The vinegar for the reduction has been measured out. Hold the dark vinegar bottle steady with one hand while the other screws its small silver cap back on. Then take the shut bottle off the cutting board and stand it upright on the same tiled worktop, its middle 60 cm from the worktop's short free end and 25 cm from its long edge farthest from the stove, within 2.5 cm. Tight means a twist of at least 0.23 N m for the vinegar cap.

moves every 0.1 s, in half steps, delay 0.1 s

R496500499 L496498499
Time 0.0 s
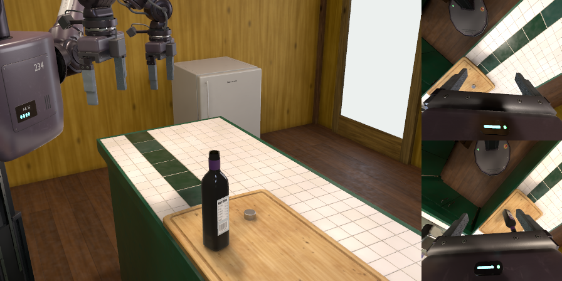C522 R443564479500600500532500595110e387498428 L462582575499600499532501595110e398503616

L498498498
L502494502499500496500
L509488505497500494500
L515484508495500491500
L522478511494502487500
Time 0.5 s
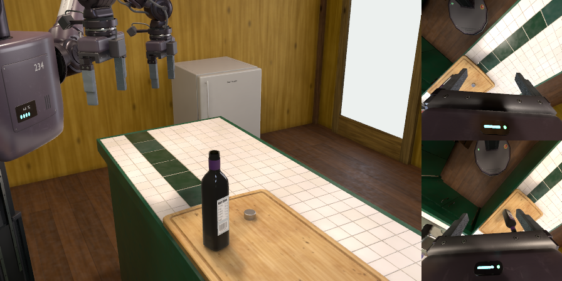C522 R443564479500600500532500595110e387498428 L463581575501600498532501595110e397504617

L529472516492502483500e491520520
L533468522491500481500e490526528
R498498498 L538466525489500479500e490530528
L541464531485500478500e488536530
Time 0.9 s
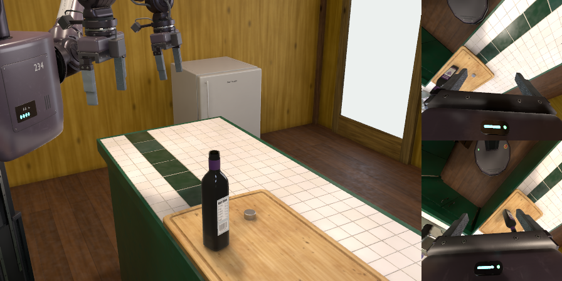C522 R443564479500600500532500595110e387497428 L470575579513599492533503594110e394508622

L541466533483498478500e489546536
L541474533479494481500e497554539
L545486532471492484500e504564540
L548498525466494487500e514574540
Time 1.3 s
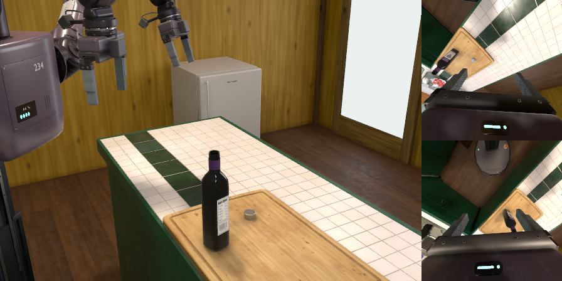C522 R443564479500600500532500595110e387497428 L480569586529593479532511594110e391518630

L550512513462494491500e528582538
L552528499459494498500e541588533
L556538482460496502500e556588522
L561542461460500504500e564584513
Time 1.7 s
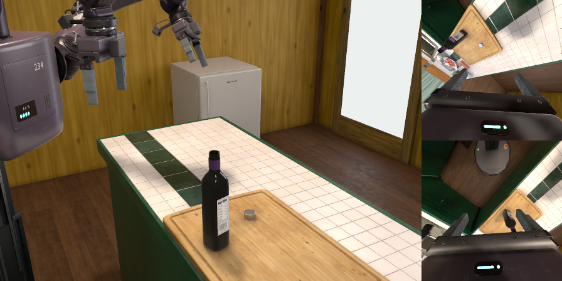C522 R443564479500600500532500595110e387497428 L492572590536582455529536589110e396536638

L563546445464504505500e575576501
L561546429469506506500e583568490
L561542415475508508500e588556479
L557536401481510507500e592544467
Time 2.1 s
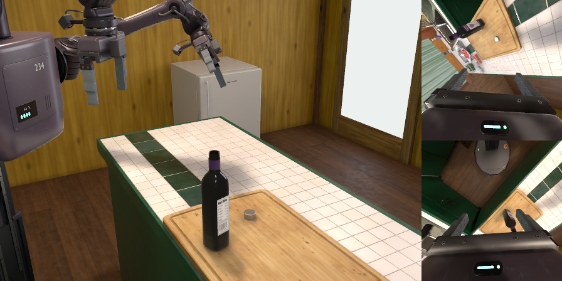C522 R443564479500600500532500595110e386498428 L506582579531567433528561574110e412553639

L554534393487512506500e595534458
L549526390494514503500e594514450
L545516391500514500500e587492443
Re503502506 L540510395506512499500e584480436
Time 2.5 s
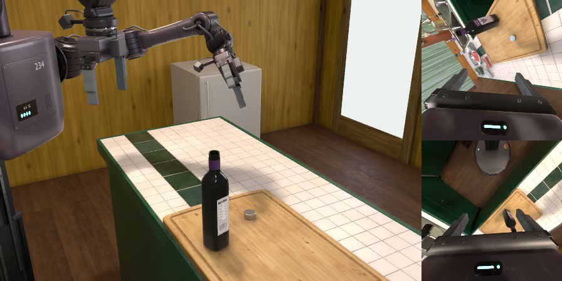C522 R443564479500600500532500595110e387497428 L519590556521561424532570564110e432560630

L537506406514512496500e577472432
L538502424519510491500e565460430
L538498444521508489500e551450434
L540494468524504486500e540448438
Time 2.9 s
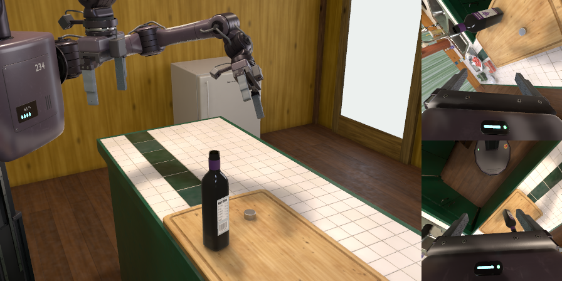C522 R443564479500600500532500595110e386497428 L529592536515567428540563567110e448553616

L543490492528502484500e530446441
L544484514530502482500e524450444
L545478532530500482500e515452451
L542476542530498484500e510454456
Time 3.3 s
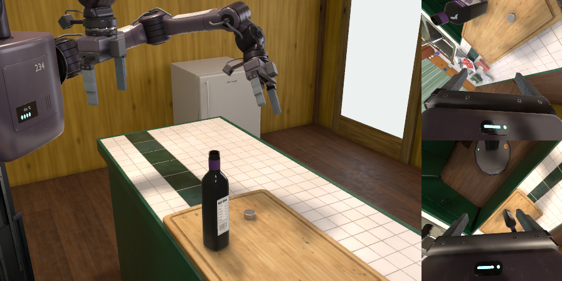C522 R443564479500600500532500595110e386497428 L540590533521579442548543576110e455542604

L537470549528498484500e507458461
L531468550526498486500e503466465
L525468547522496487500e502470471
L518470542519496489500
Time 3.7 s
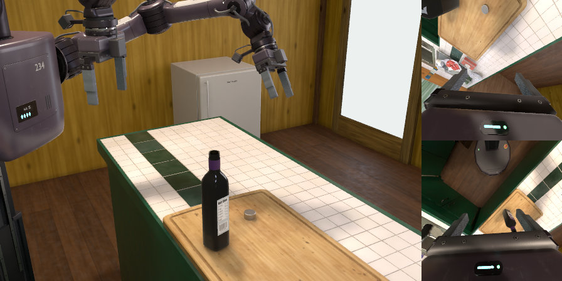C522 R443564479500600500532500595110e386497428 L549584544532586460551520584110e456533597

L513474533515498492500
L507482521509498495500
L502490512506498497500
hold
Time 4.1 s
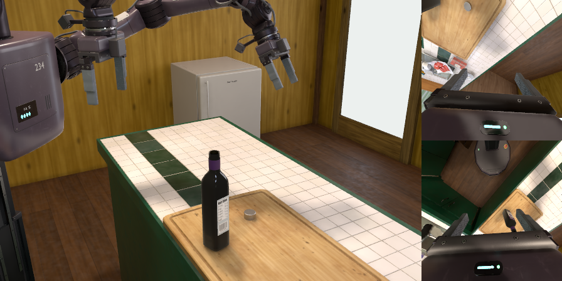C522 R443564479500600500532500595110e386497428 L553579552538588470550507586110e455529595

L496496499
hold
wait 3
L493498497
L492498497
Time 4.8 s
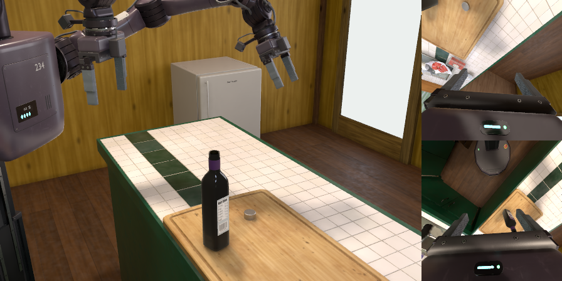C522 R443564479500600500532500595110e386497428 L553578552538588471550506586110e455528594

L492496497
hold
hold
R504510497501496494500e497504492 L491510493500498502495
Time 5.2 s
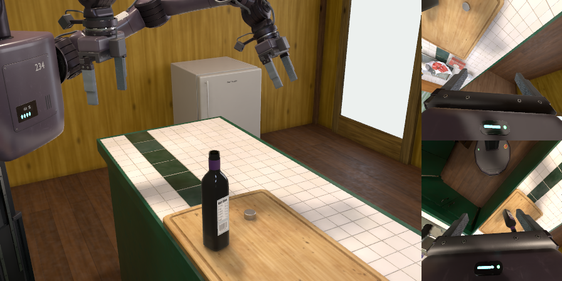C522 R443564479500600500532500595110e386497428 L553578552538588471550506586110e455528595

R512524496504490485500 L486526486503496506490
R523542493505484477500e519542447 L477546477505492509500
R535558491508478469497e529562431 L469564468506488511485
R545568490509474462500e514564429 L466578462506484513500
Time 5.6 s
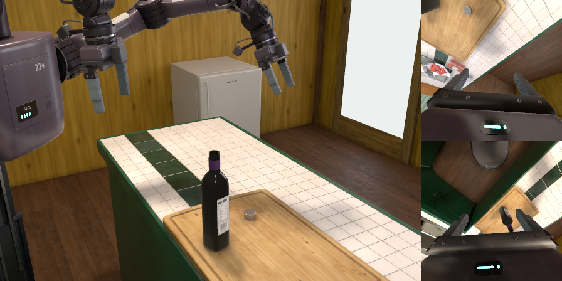C522 R446569479510599502525495597110e387502422 L550584550536590474547507588100e456530594

R548572493510472458496e501560435 L464582461506484515495
R546572495510472458500e494560440 L460582461506484515500
R544570496510472458500 L458582463506484515496
R542570496510472456500 L460582461506484517500
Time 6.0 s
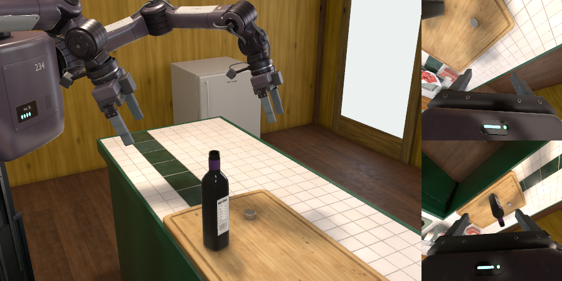C522 R458585477537592514501484599106e388515407 L543602541528595483535507594090e459535591

R544570496510472456497 L462582459506484517495e523526446
R546570495510470458500 L462582459506484515500
R544570496510470458500e479590454 L462582461508484515495
R542570494508472456500e479586465 L462582461508484517500
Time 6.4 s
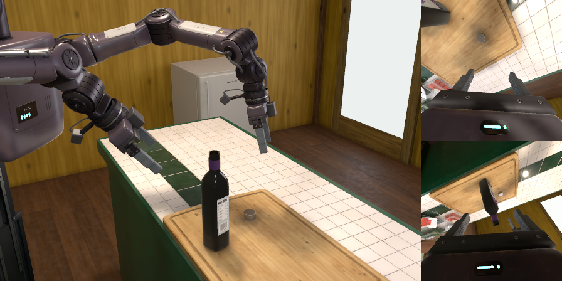C522 R468601477558575532474481595103e385533395 L535621533517598491522506597081e463541583

R542568494508472456500 L460582463506484517495
R540568494510472456500 L463576467506486515500
R540568494510472456497 L467566470506488511495
R538564495508472458500 L475550477503490510500
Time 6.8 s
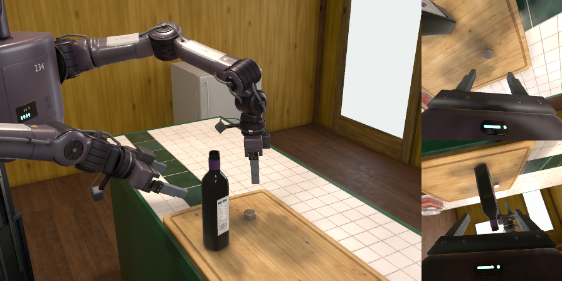C522 R477616476570551550449486585103e381551389 L528639524505600498509502600071e467550570

R532558497507474463500e526574510 L482532486501494506500
R522544499504482471500e524560513 L489514495500498502500
R512528500503488479496e522538513
R505510503 L496496503500500500500
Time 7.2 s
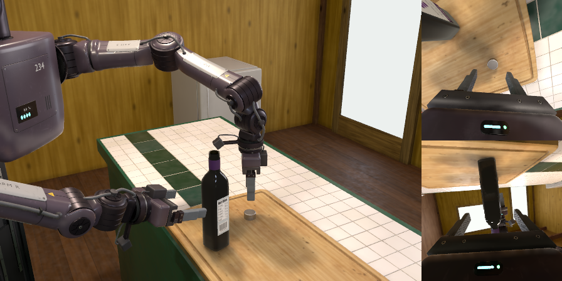C522 R485629475570529565433498574100e386566391 L524648520500600500504500600066e467555564

L496496503
hold
hold
hold
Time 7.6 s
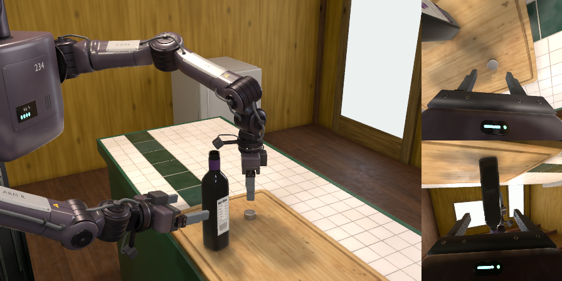C522 R486630475570526567431500572099e387568391 L524647520500600500504500600066e467555564

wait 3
R496498503 L497498505
L499498506
hold
hold
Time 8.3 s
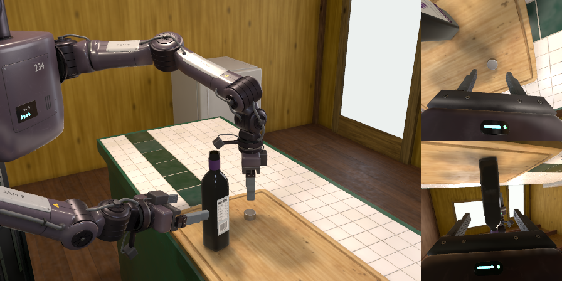C522 R486630475570526567431500572099e387568391 L524647521500600500504500600066e467555564

hold
R505500509 L496512503500500500494
R515500520500500500497 L496528503500500500489
R531504534 L497548505
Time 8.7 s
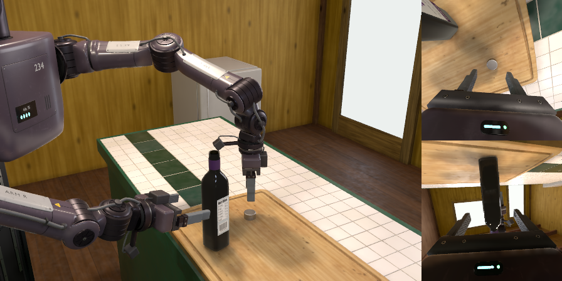C522 R487630476570526567431500572099e388568392 L524649521500600500504500600066e467556564

R545506546 L497562505500500500487
R552508553500500500492e564514541 L499560504
R554506555500500500488 L496548503
R543504546 L494534503
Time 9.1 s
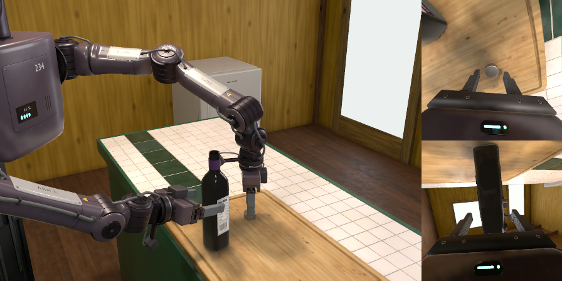C522 R497632486570526567431500572085e398571398 L525662521500600500504500600053e467563561

R529502532500500500497 L494524503
R519500522 L494512501
R514500516
R507500509
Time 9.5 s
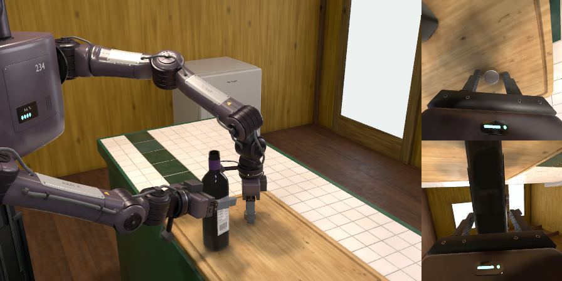C522 R504633493569526567431499572081e406574405 L524667521500600500504500600053e467567560

hold
hold
R496498499500500498460 L496496501500500500460
R496498499500500498460 L496496501500500500460
R496498501500500500460 L494498501500500500460
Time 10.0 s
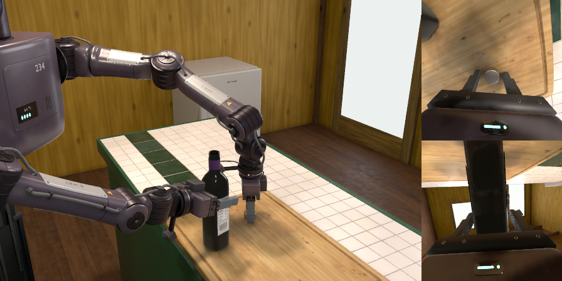C522 R505633494570525567431500572081e407575406 L525667521500600500504500600053e467567559

R498498500
hold
R498498500500500500460 L496498503500500500460
R496498501500500500460 L496498503500500500490
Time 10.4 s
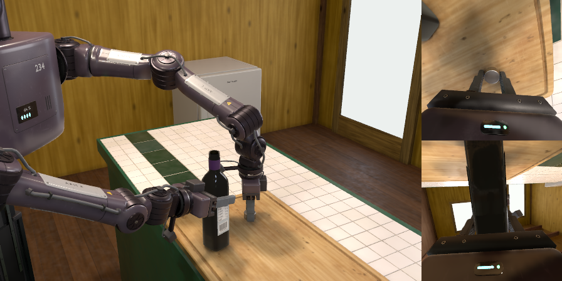C522 R505633494570525567431500572055e407575406 L524667521500600500504500600033e467567559

R496498501500500500490 L494498503500500500490
R496498501500500500490 L494498501500500500490
R496498501500500500490
hold
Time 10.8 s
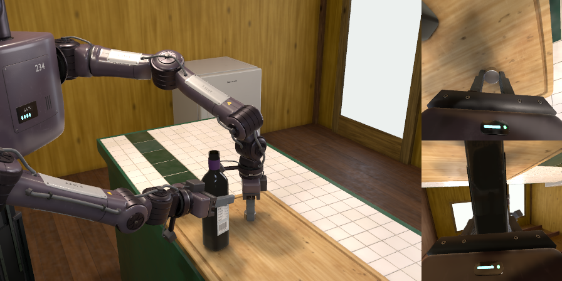C522 R505633494570525567431500572055e407575406 L525667521500600500504500600032e467567559

hold
hold
hold
hold
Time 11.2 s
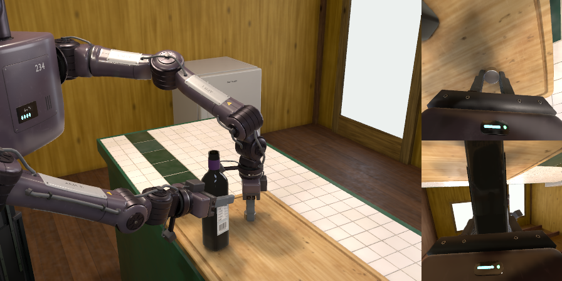C522 R505633494570525567431500572055e407575406 L525667521500600500504500600032e467567559

hold
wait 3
L496484503e499490490
L494466503
L494440499500498500500
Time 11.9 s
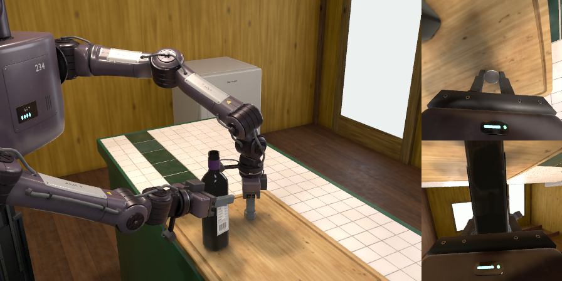C522 R505633494570525567431500572055e407575406 L525665521500600500504500600032e467566559

L489422495500496500500
L486408490500496500500
L482404486500494502500
L479402483500492502500e495446493
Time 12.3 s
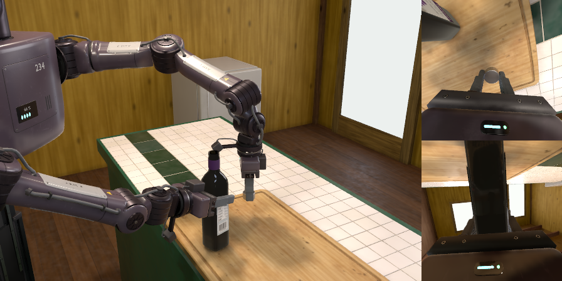C522 R505633494570525567431500572055e407575406 L523647519500600500502500600032e467556564

L479402479500492500500e492438487
L479402479500494500500e489436479
L479404479500494500500e486438474
L479404479500494500500e482438470
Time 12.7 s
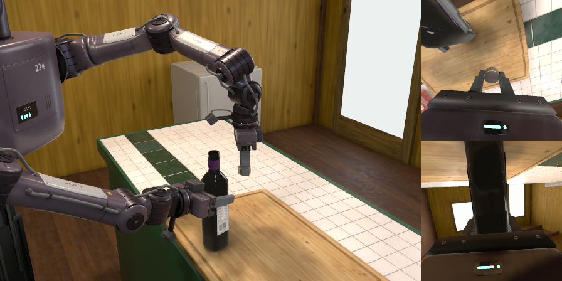C522 R505633494570525567431500572055e407575406 L519626514500600500496500600032e465542565

L479404479500492500500e477436467
L476406475500492500500e474440461
L471412470500494500500e472446460
L459434453500494500500e475462455
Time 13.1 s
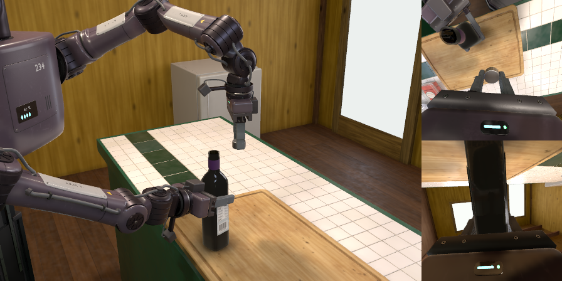C522 R505633494570525567431500572055e407575406 L515605509500600500490500600032e460527561

L447458437500492500500e483480452
L444480431e483486452
L446494435500498500500e486490456
L457500452e491500465
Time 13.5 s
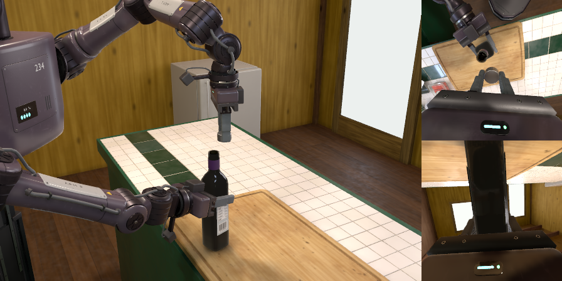C522 R505633494570525567431500572055e407575406 L505597495500600500486500599032e455520553

L471500470
L486500488
hold
hold
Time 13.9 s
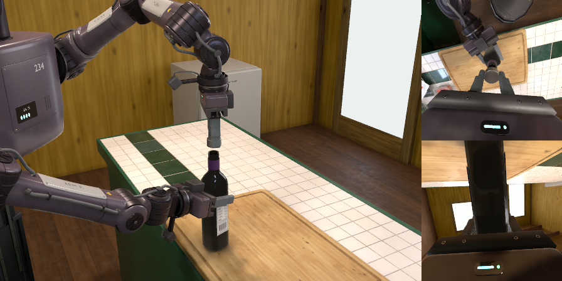C522 R505633494570525567431500572055e407575406 L500597489500600500486500599032e453519549

hold
hold
L496508503500500500507
L494518503
L494520503
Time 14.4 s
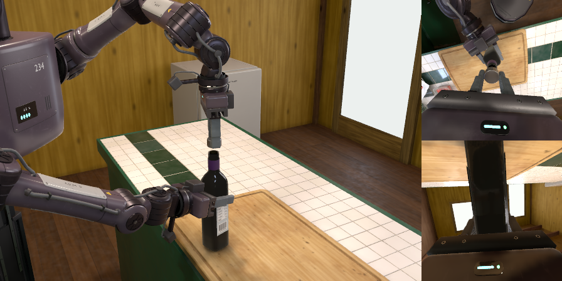C522 R505633494570525567431500572055e407575406 L500598489500600500486500599032e454520549

L497518505498500500500
L497518505
L497516505e513522494
L496514503e511522492
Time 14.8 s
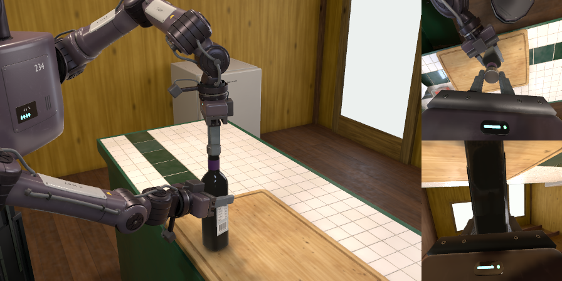C522 R505633494570525567431500572055e407575406 L500602489500600500486500599033e456522551

L496512503500504500500e507516491
R498498500 L496506503500522500500
L496506503500548500500
L498506502500576500500
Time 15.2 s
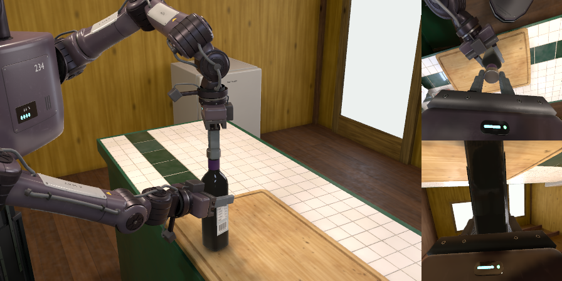C522 R505633494570525567431500572055e407575406 L499604489500600500493500600033e457524551

L498506502500600500500
L498506502500610500500e486480486
L496504503500602500500
L496504503500564500500
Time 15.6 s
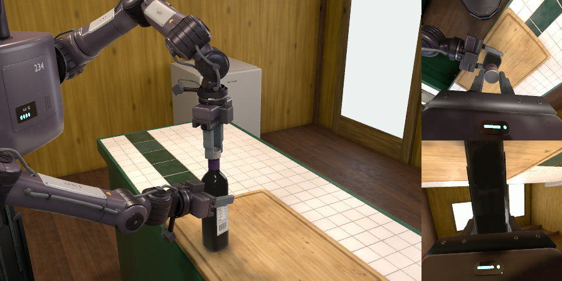C522 R505633494570525567431499572055e407575406 L500604489500600500558500582033e454520550

L496504503500524500500
hold
R498498502498500500500 L499504504
hold
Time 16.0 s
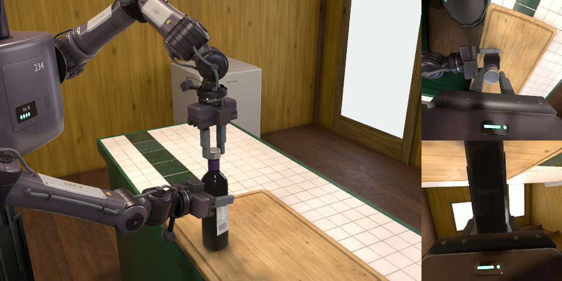C522 R505633494570525567431500572055e407575406 L499604489500600500578500562033e453519550

L496504503500500500512
L496504503
hold
hold
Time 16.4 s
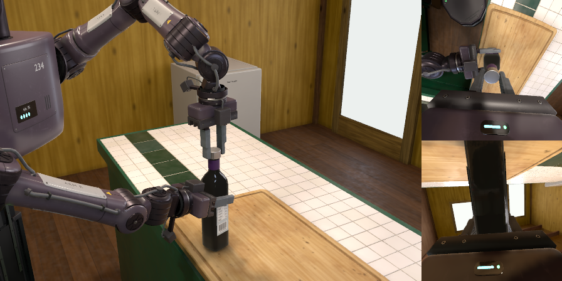C522 R505633494570525567431500572055e407575406 L499604489500600499579501562033e453519550

hold
R498498500
L496498503500496500500
L496494503500474500500
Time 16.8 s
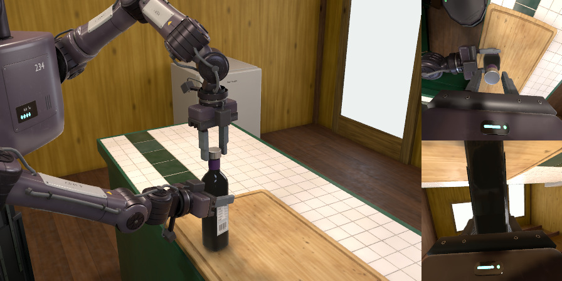C522 R505633494569526567431500572055e407575406 L500605489500600500579501562045e454519550

L496492503500450500500
L498496502500440500500
L498498502500444500491
L496500503500466500500e501506490
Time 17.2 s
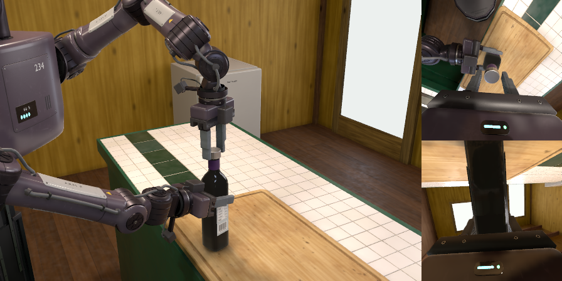C522 R505633494570526567431500572055e407575406 L500604489500600500555500583045e455521550

L496498503
hold
L496498503500500500491
hold
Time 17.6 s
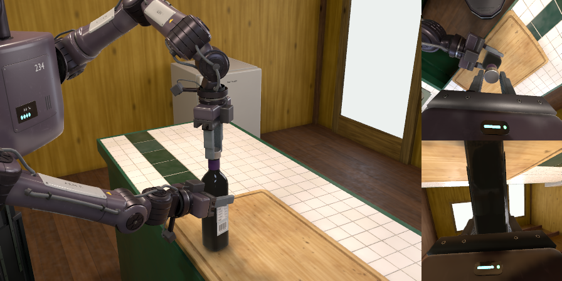C522 R505633494570525567431500572055e407575406 L499604489500600500542500591036e455521550

L498500502500504500500
L496502503500524500500
L496502503500548500491
L496504503500572500500
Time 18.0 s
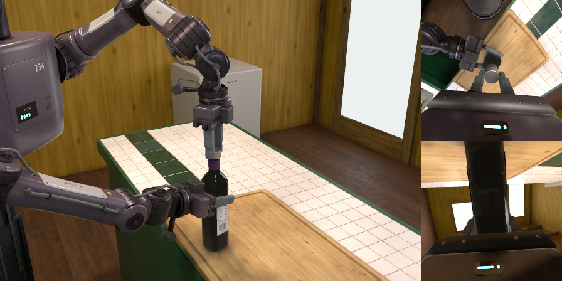C522 R505633494570526567431500572055e407575406 L500604489500600500549500587033e455520550

L496504503500592500500
L496504503500602500500
L496504503500602500500e499502490
L496504503500602500500e505510493
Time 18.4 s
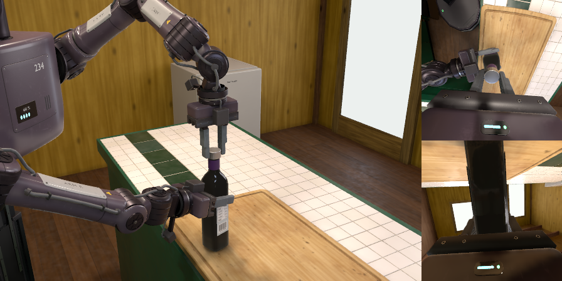C522 R505633494570525567431500572055e407575406 L499604489500600500592501540032e452517549

L498504502500604500500e503508492
L499504504500604500500e501506492
L496504503500602500500e503508492
L496504503500602498500e503506492
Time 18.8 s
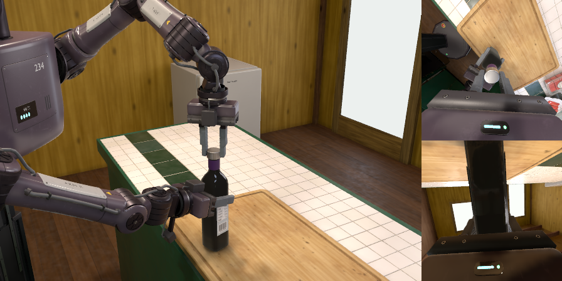C522 R505633494570526567431500572055e407575406 L500604489499600500593500464032e452518549

L496504503500602498500e503506492
L498502502500602500500e501506492
L499502504500602500500e503508490
L498502502500604498500e505510493
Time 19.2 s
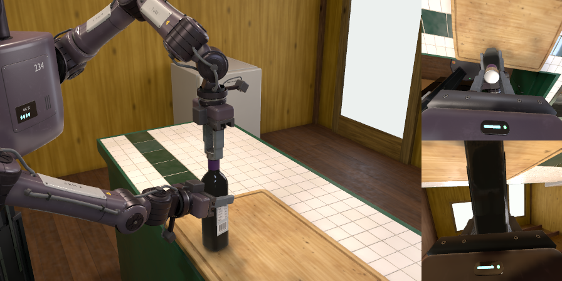C522 R505633494570525567431500572055e407575406 L499604489499600500542500409032e452518549

L496502503500604498500e505510493
L496502503500602498500e503506492
L498502502500602500500e501504492
L498502502500602500500e503506490
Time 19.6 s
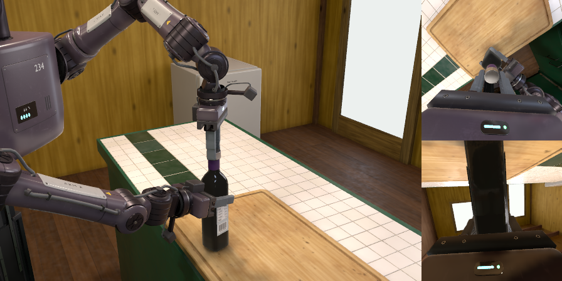C522 R505633494570525567431500572055e407575406 L499604489499600500467499406032e453518549

L498502502500602498500e503508493
L498502502500602498500e501506494
L498502502500602498500e501504492
L498502502500602500500e501506492
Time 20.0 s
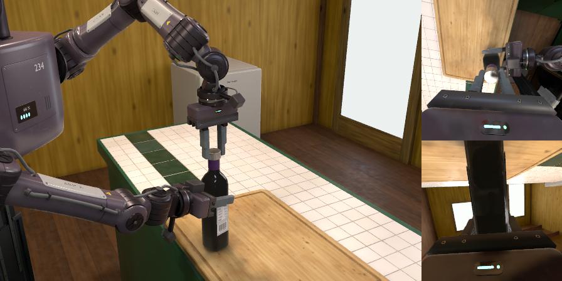C522 R505633494570525567431500572055e407575406 L499605489499600500410499456032e453518549

L498502502500604500500e503508493
L498502502500604498500e501506494
L496502503500602498500e501504494
L496502503500602500500
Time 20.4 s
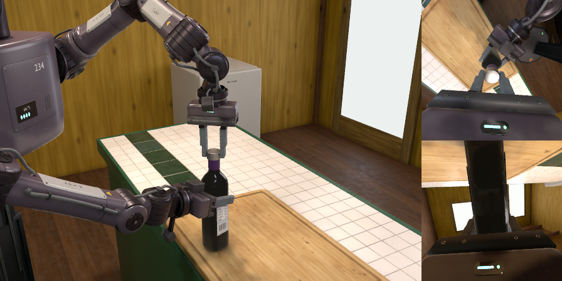C522 R505633494570525567431500572055e407575406 L500605489499600500405499532032e453518549

L498502502500598500500
L498502502500578500500
L496502503500554500500
L496502503500532500500
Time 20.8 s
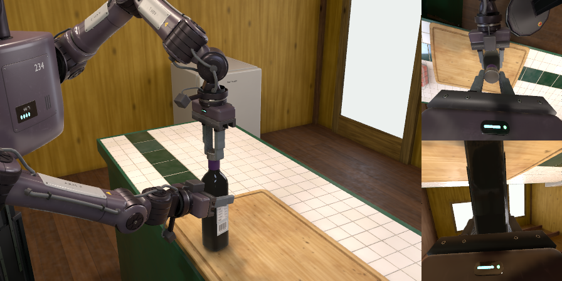C522 R505633494570526567431500573055e407575406 L500605489499600500447500585033e450515548

hold
hold
L496502503500500500500
R496498503500496500535 L496502503500498500500
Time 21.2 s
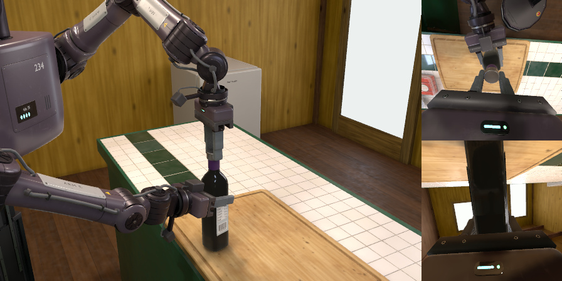C522 R505633493571526566432500573055e407575406 L500605489499600500458500591032e450514547

hold
hold
hold
hold
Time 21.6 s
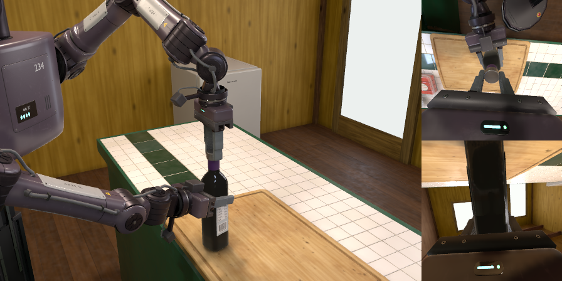C522 R505633494571525566432500573061e407575406 L499605489500600500457500590032e450514548

R498500500498498500500
hold
R498500502
R498500500
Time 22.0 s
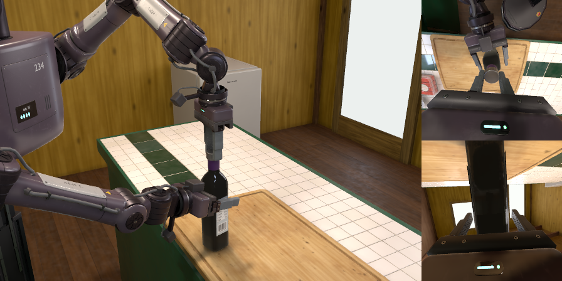C522 R505633494570526567431500572090e407575406 L499605489500600500457500591032e450514548

R491496495
R480492485
R466486473
R454482460e463476465
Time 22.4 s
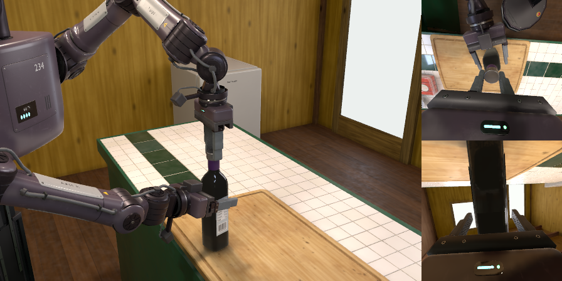C522 R503632492570526567431500572090e405574404 L499605489499600500458500591032e450514548

R444480449e452474460 L498496502
R440478446e439478458 L498490502
R442478450e440480464 L498480502
R449478457e447478471 L496472503
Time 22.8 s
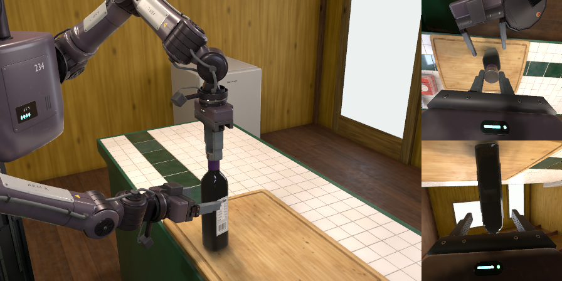C522 R492629481570526567431500572090e393569395 L500605489499600500457499590032e450514547

R461486469 L497474505
R475490483 L497476505
R487494494 L499484504
hold
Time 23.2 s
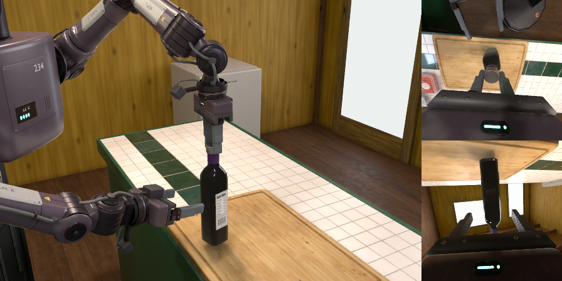C522 R483625473570526567431500572090e383565389 L499600489499600500457499590032e448512547

hold
hold
hold
hold
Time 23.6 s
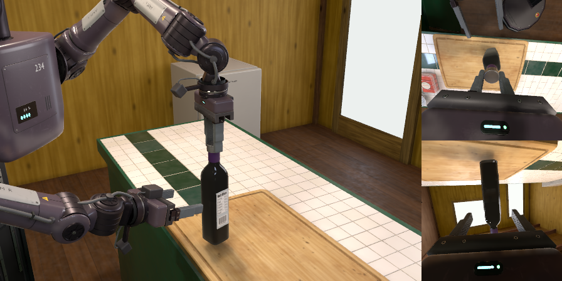C522 R483625473570526567431500572090e382565389 L500600489499600500457499590032e448512547

R497498505
L497496505
R499500504
L497496505
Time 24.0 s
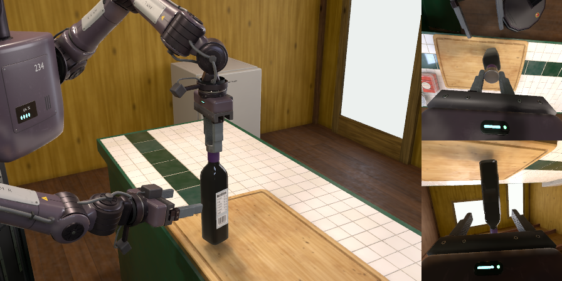C522 R483625473570526567431500572090e382565389 L499600489499600500457500590032e448512547

hold
L497494505
hold
L497496508500498500500
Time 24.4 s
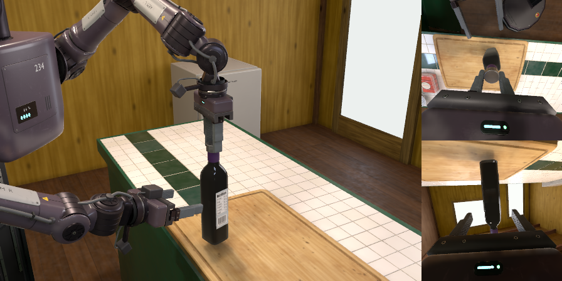C522 R483625473570526567431500572090e383565389 L499600489499600500457500590032e448512547

L501496518500494500500
L503496534500488500500
L508496553500480498500
L508496572500472500500
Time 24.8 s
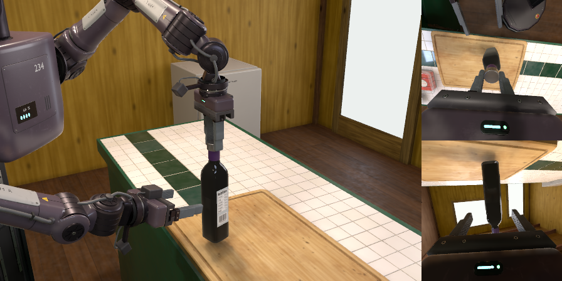C522 R483625473570526567431500572090e383565389 L500600492499600500453500588032e448512550

L512494587500466500500
L513496593500462500500e513508565
L514496595500462500500e518518570
L514498595500462500500e511516565
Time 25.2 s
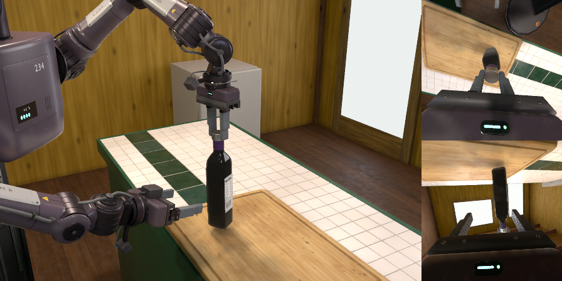C522 R483625473570526567431500572090e383565389 L503600509500600500432500574032e450511565

L516496595500462500500e502510558
L513496593500462500500e497508553
L513496593500462500500e495508549
L513496593502462500500e492510546
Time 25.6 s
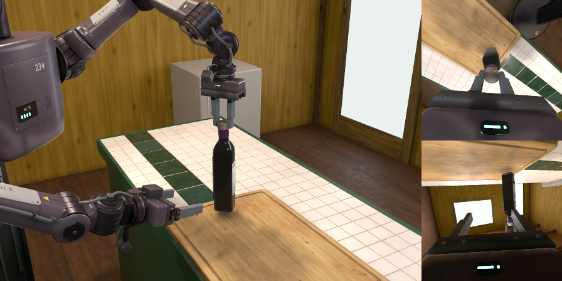C522 R483625473570526567431500572090e383565389 L507600530500600499414500551032e451514581

L513496593502462500500e494512541
L513496593500462500500e491510540
L513496593500462500500
L513496593502462500500
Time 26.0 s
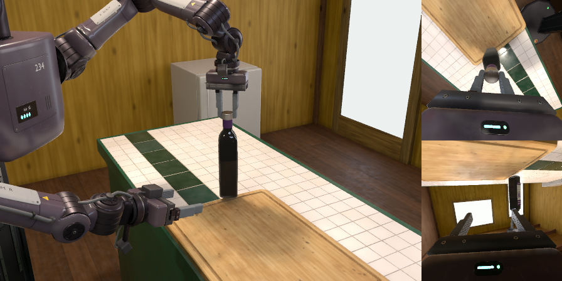C522 R483625473570526567431500572090e383565389 L510600551499600500403500523032e448516593

L515494591502462500500
L513496591500462500500
L513502591500466500500
L513506591502474500500
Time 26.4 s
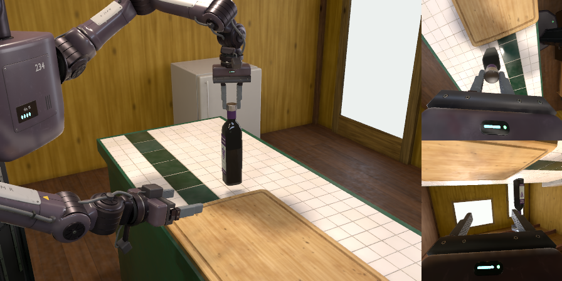C522 R483625473570526567431500572090e383565389 L514601571499600500400499494032e445519601

L513508589502486500500
L512510587
L510512583
L508514574
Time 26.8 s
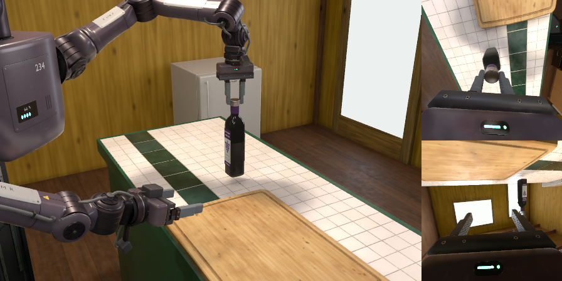C522 R483625473570526567431500572090e383565389 L518604592499600500402499481032e445525607

L506514556
L503514536
L499510518
L497508507
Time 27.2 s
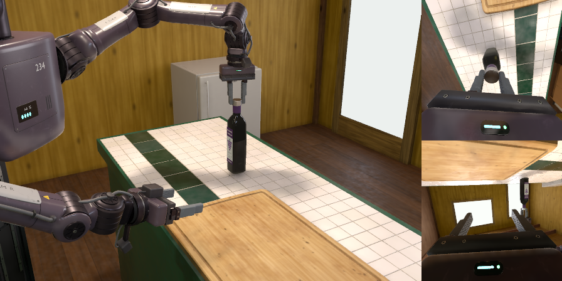C522 R483625474570526567431500572090e383565389 L520608605499600500402499482032e446530610

L496508501
L496506501
hold
L496502499
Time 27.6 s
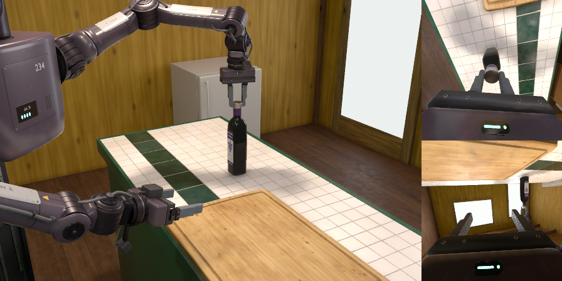C522 R483625473570526567431500572090e383565389 L520610607499600500402499482032e447531610

hold
hold
L496504499500500500530
hold
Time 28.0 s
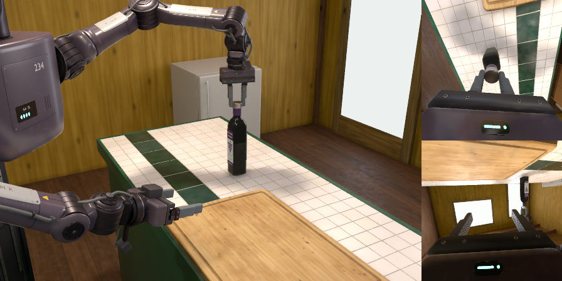C522 R483625473570526567431500572090e383565389 L520610607499600500402499482032e447531610

hold
hold
hold
hold
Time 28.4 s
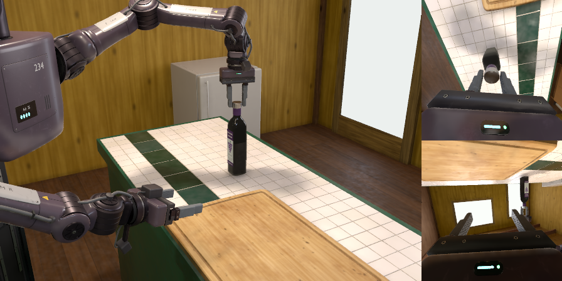C522 R483625473570526567431500572090e383565389 L520611606499600500402499482045e447532610

L496498499
hold
L495492497500500498505
L495480493
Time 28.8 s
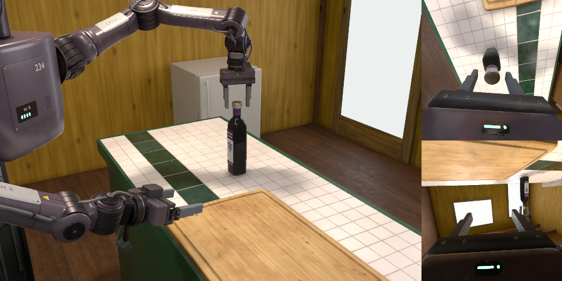C522 R483625473570526567431500572090e383565389 L520612607499600500402499482062e447532610

L493468481500500500505
L488458455
L484454432500500500505
L480456416
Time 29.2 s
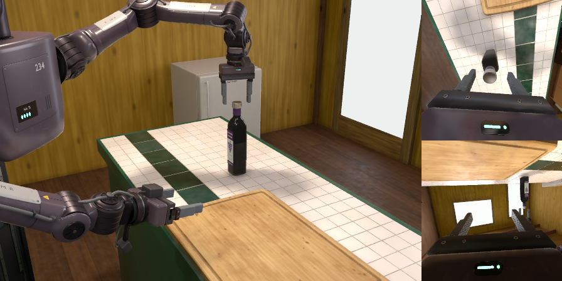C522 R483625474570526567431500572090e383565389 L520606602500600500402500482072e446529610

L479458412500500500506
L480462416
L484468430500500500505
L487476449
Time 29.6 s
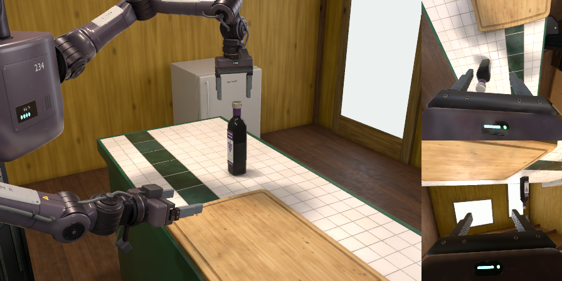C522 R483625473570526567431500572090e383565389 L516597583500600500402500482083e445523606

L492484469
hold
L496498499
hold
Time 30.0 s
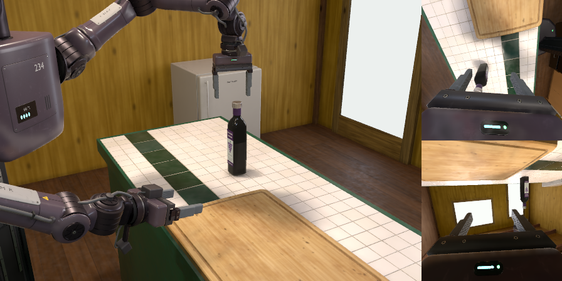C522 R483625473570526567431500572090e383565389 L515593576500600500402500482088e445520602

hold
hold
hold
L497498496
hold
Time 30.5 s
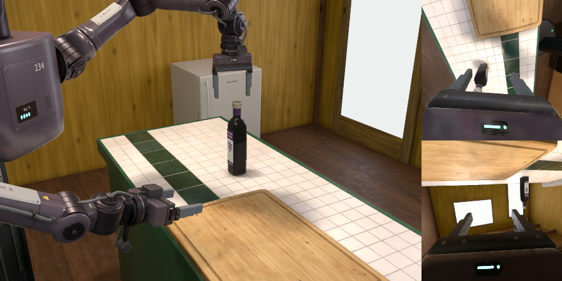C522 R483625473570526567431500572090e383565389 L515593576500600500402500482088e445520603

L497498496
hold
hold
hold
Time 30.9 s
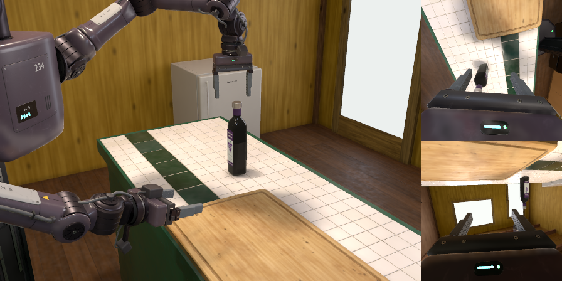C522 R483625473570526567431500572090e383565389 L515593575500600500402500482088e445520602

hold
hold
hold
hold
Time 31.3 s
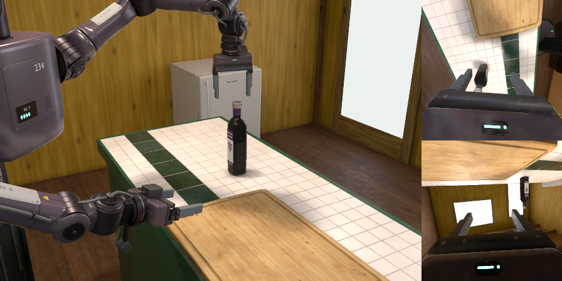C522 R483625473570526567431500572090e383565389 L515593575500600500402500482088e445520602

hold
hold
hold
hold
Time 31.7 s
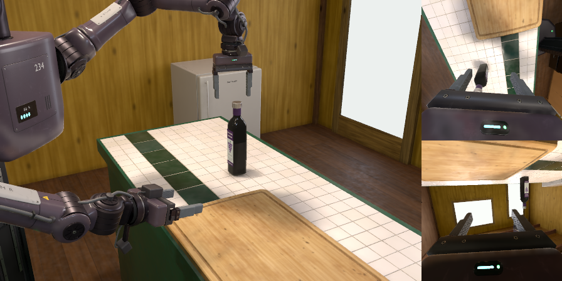C522 R483625473570526567431500572090e383565389 L515593575500600500402500482088e445520602

done
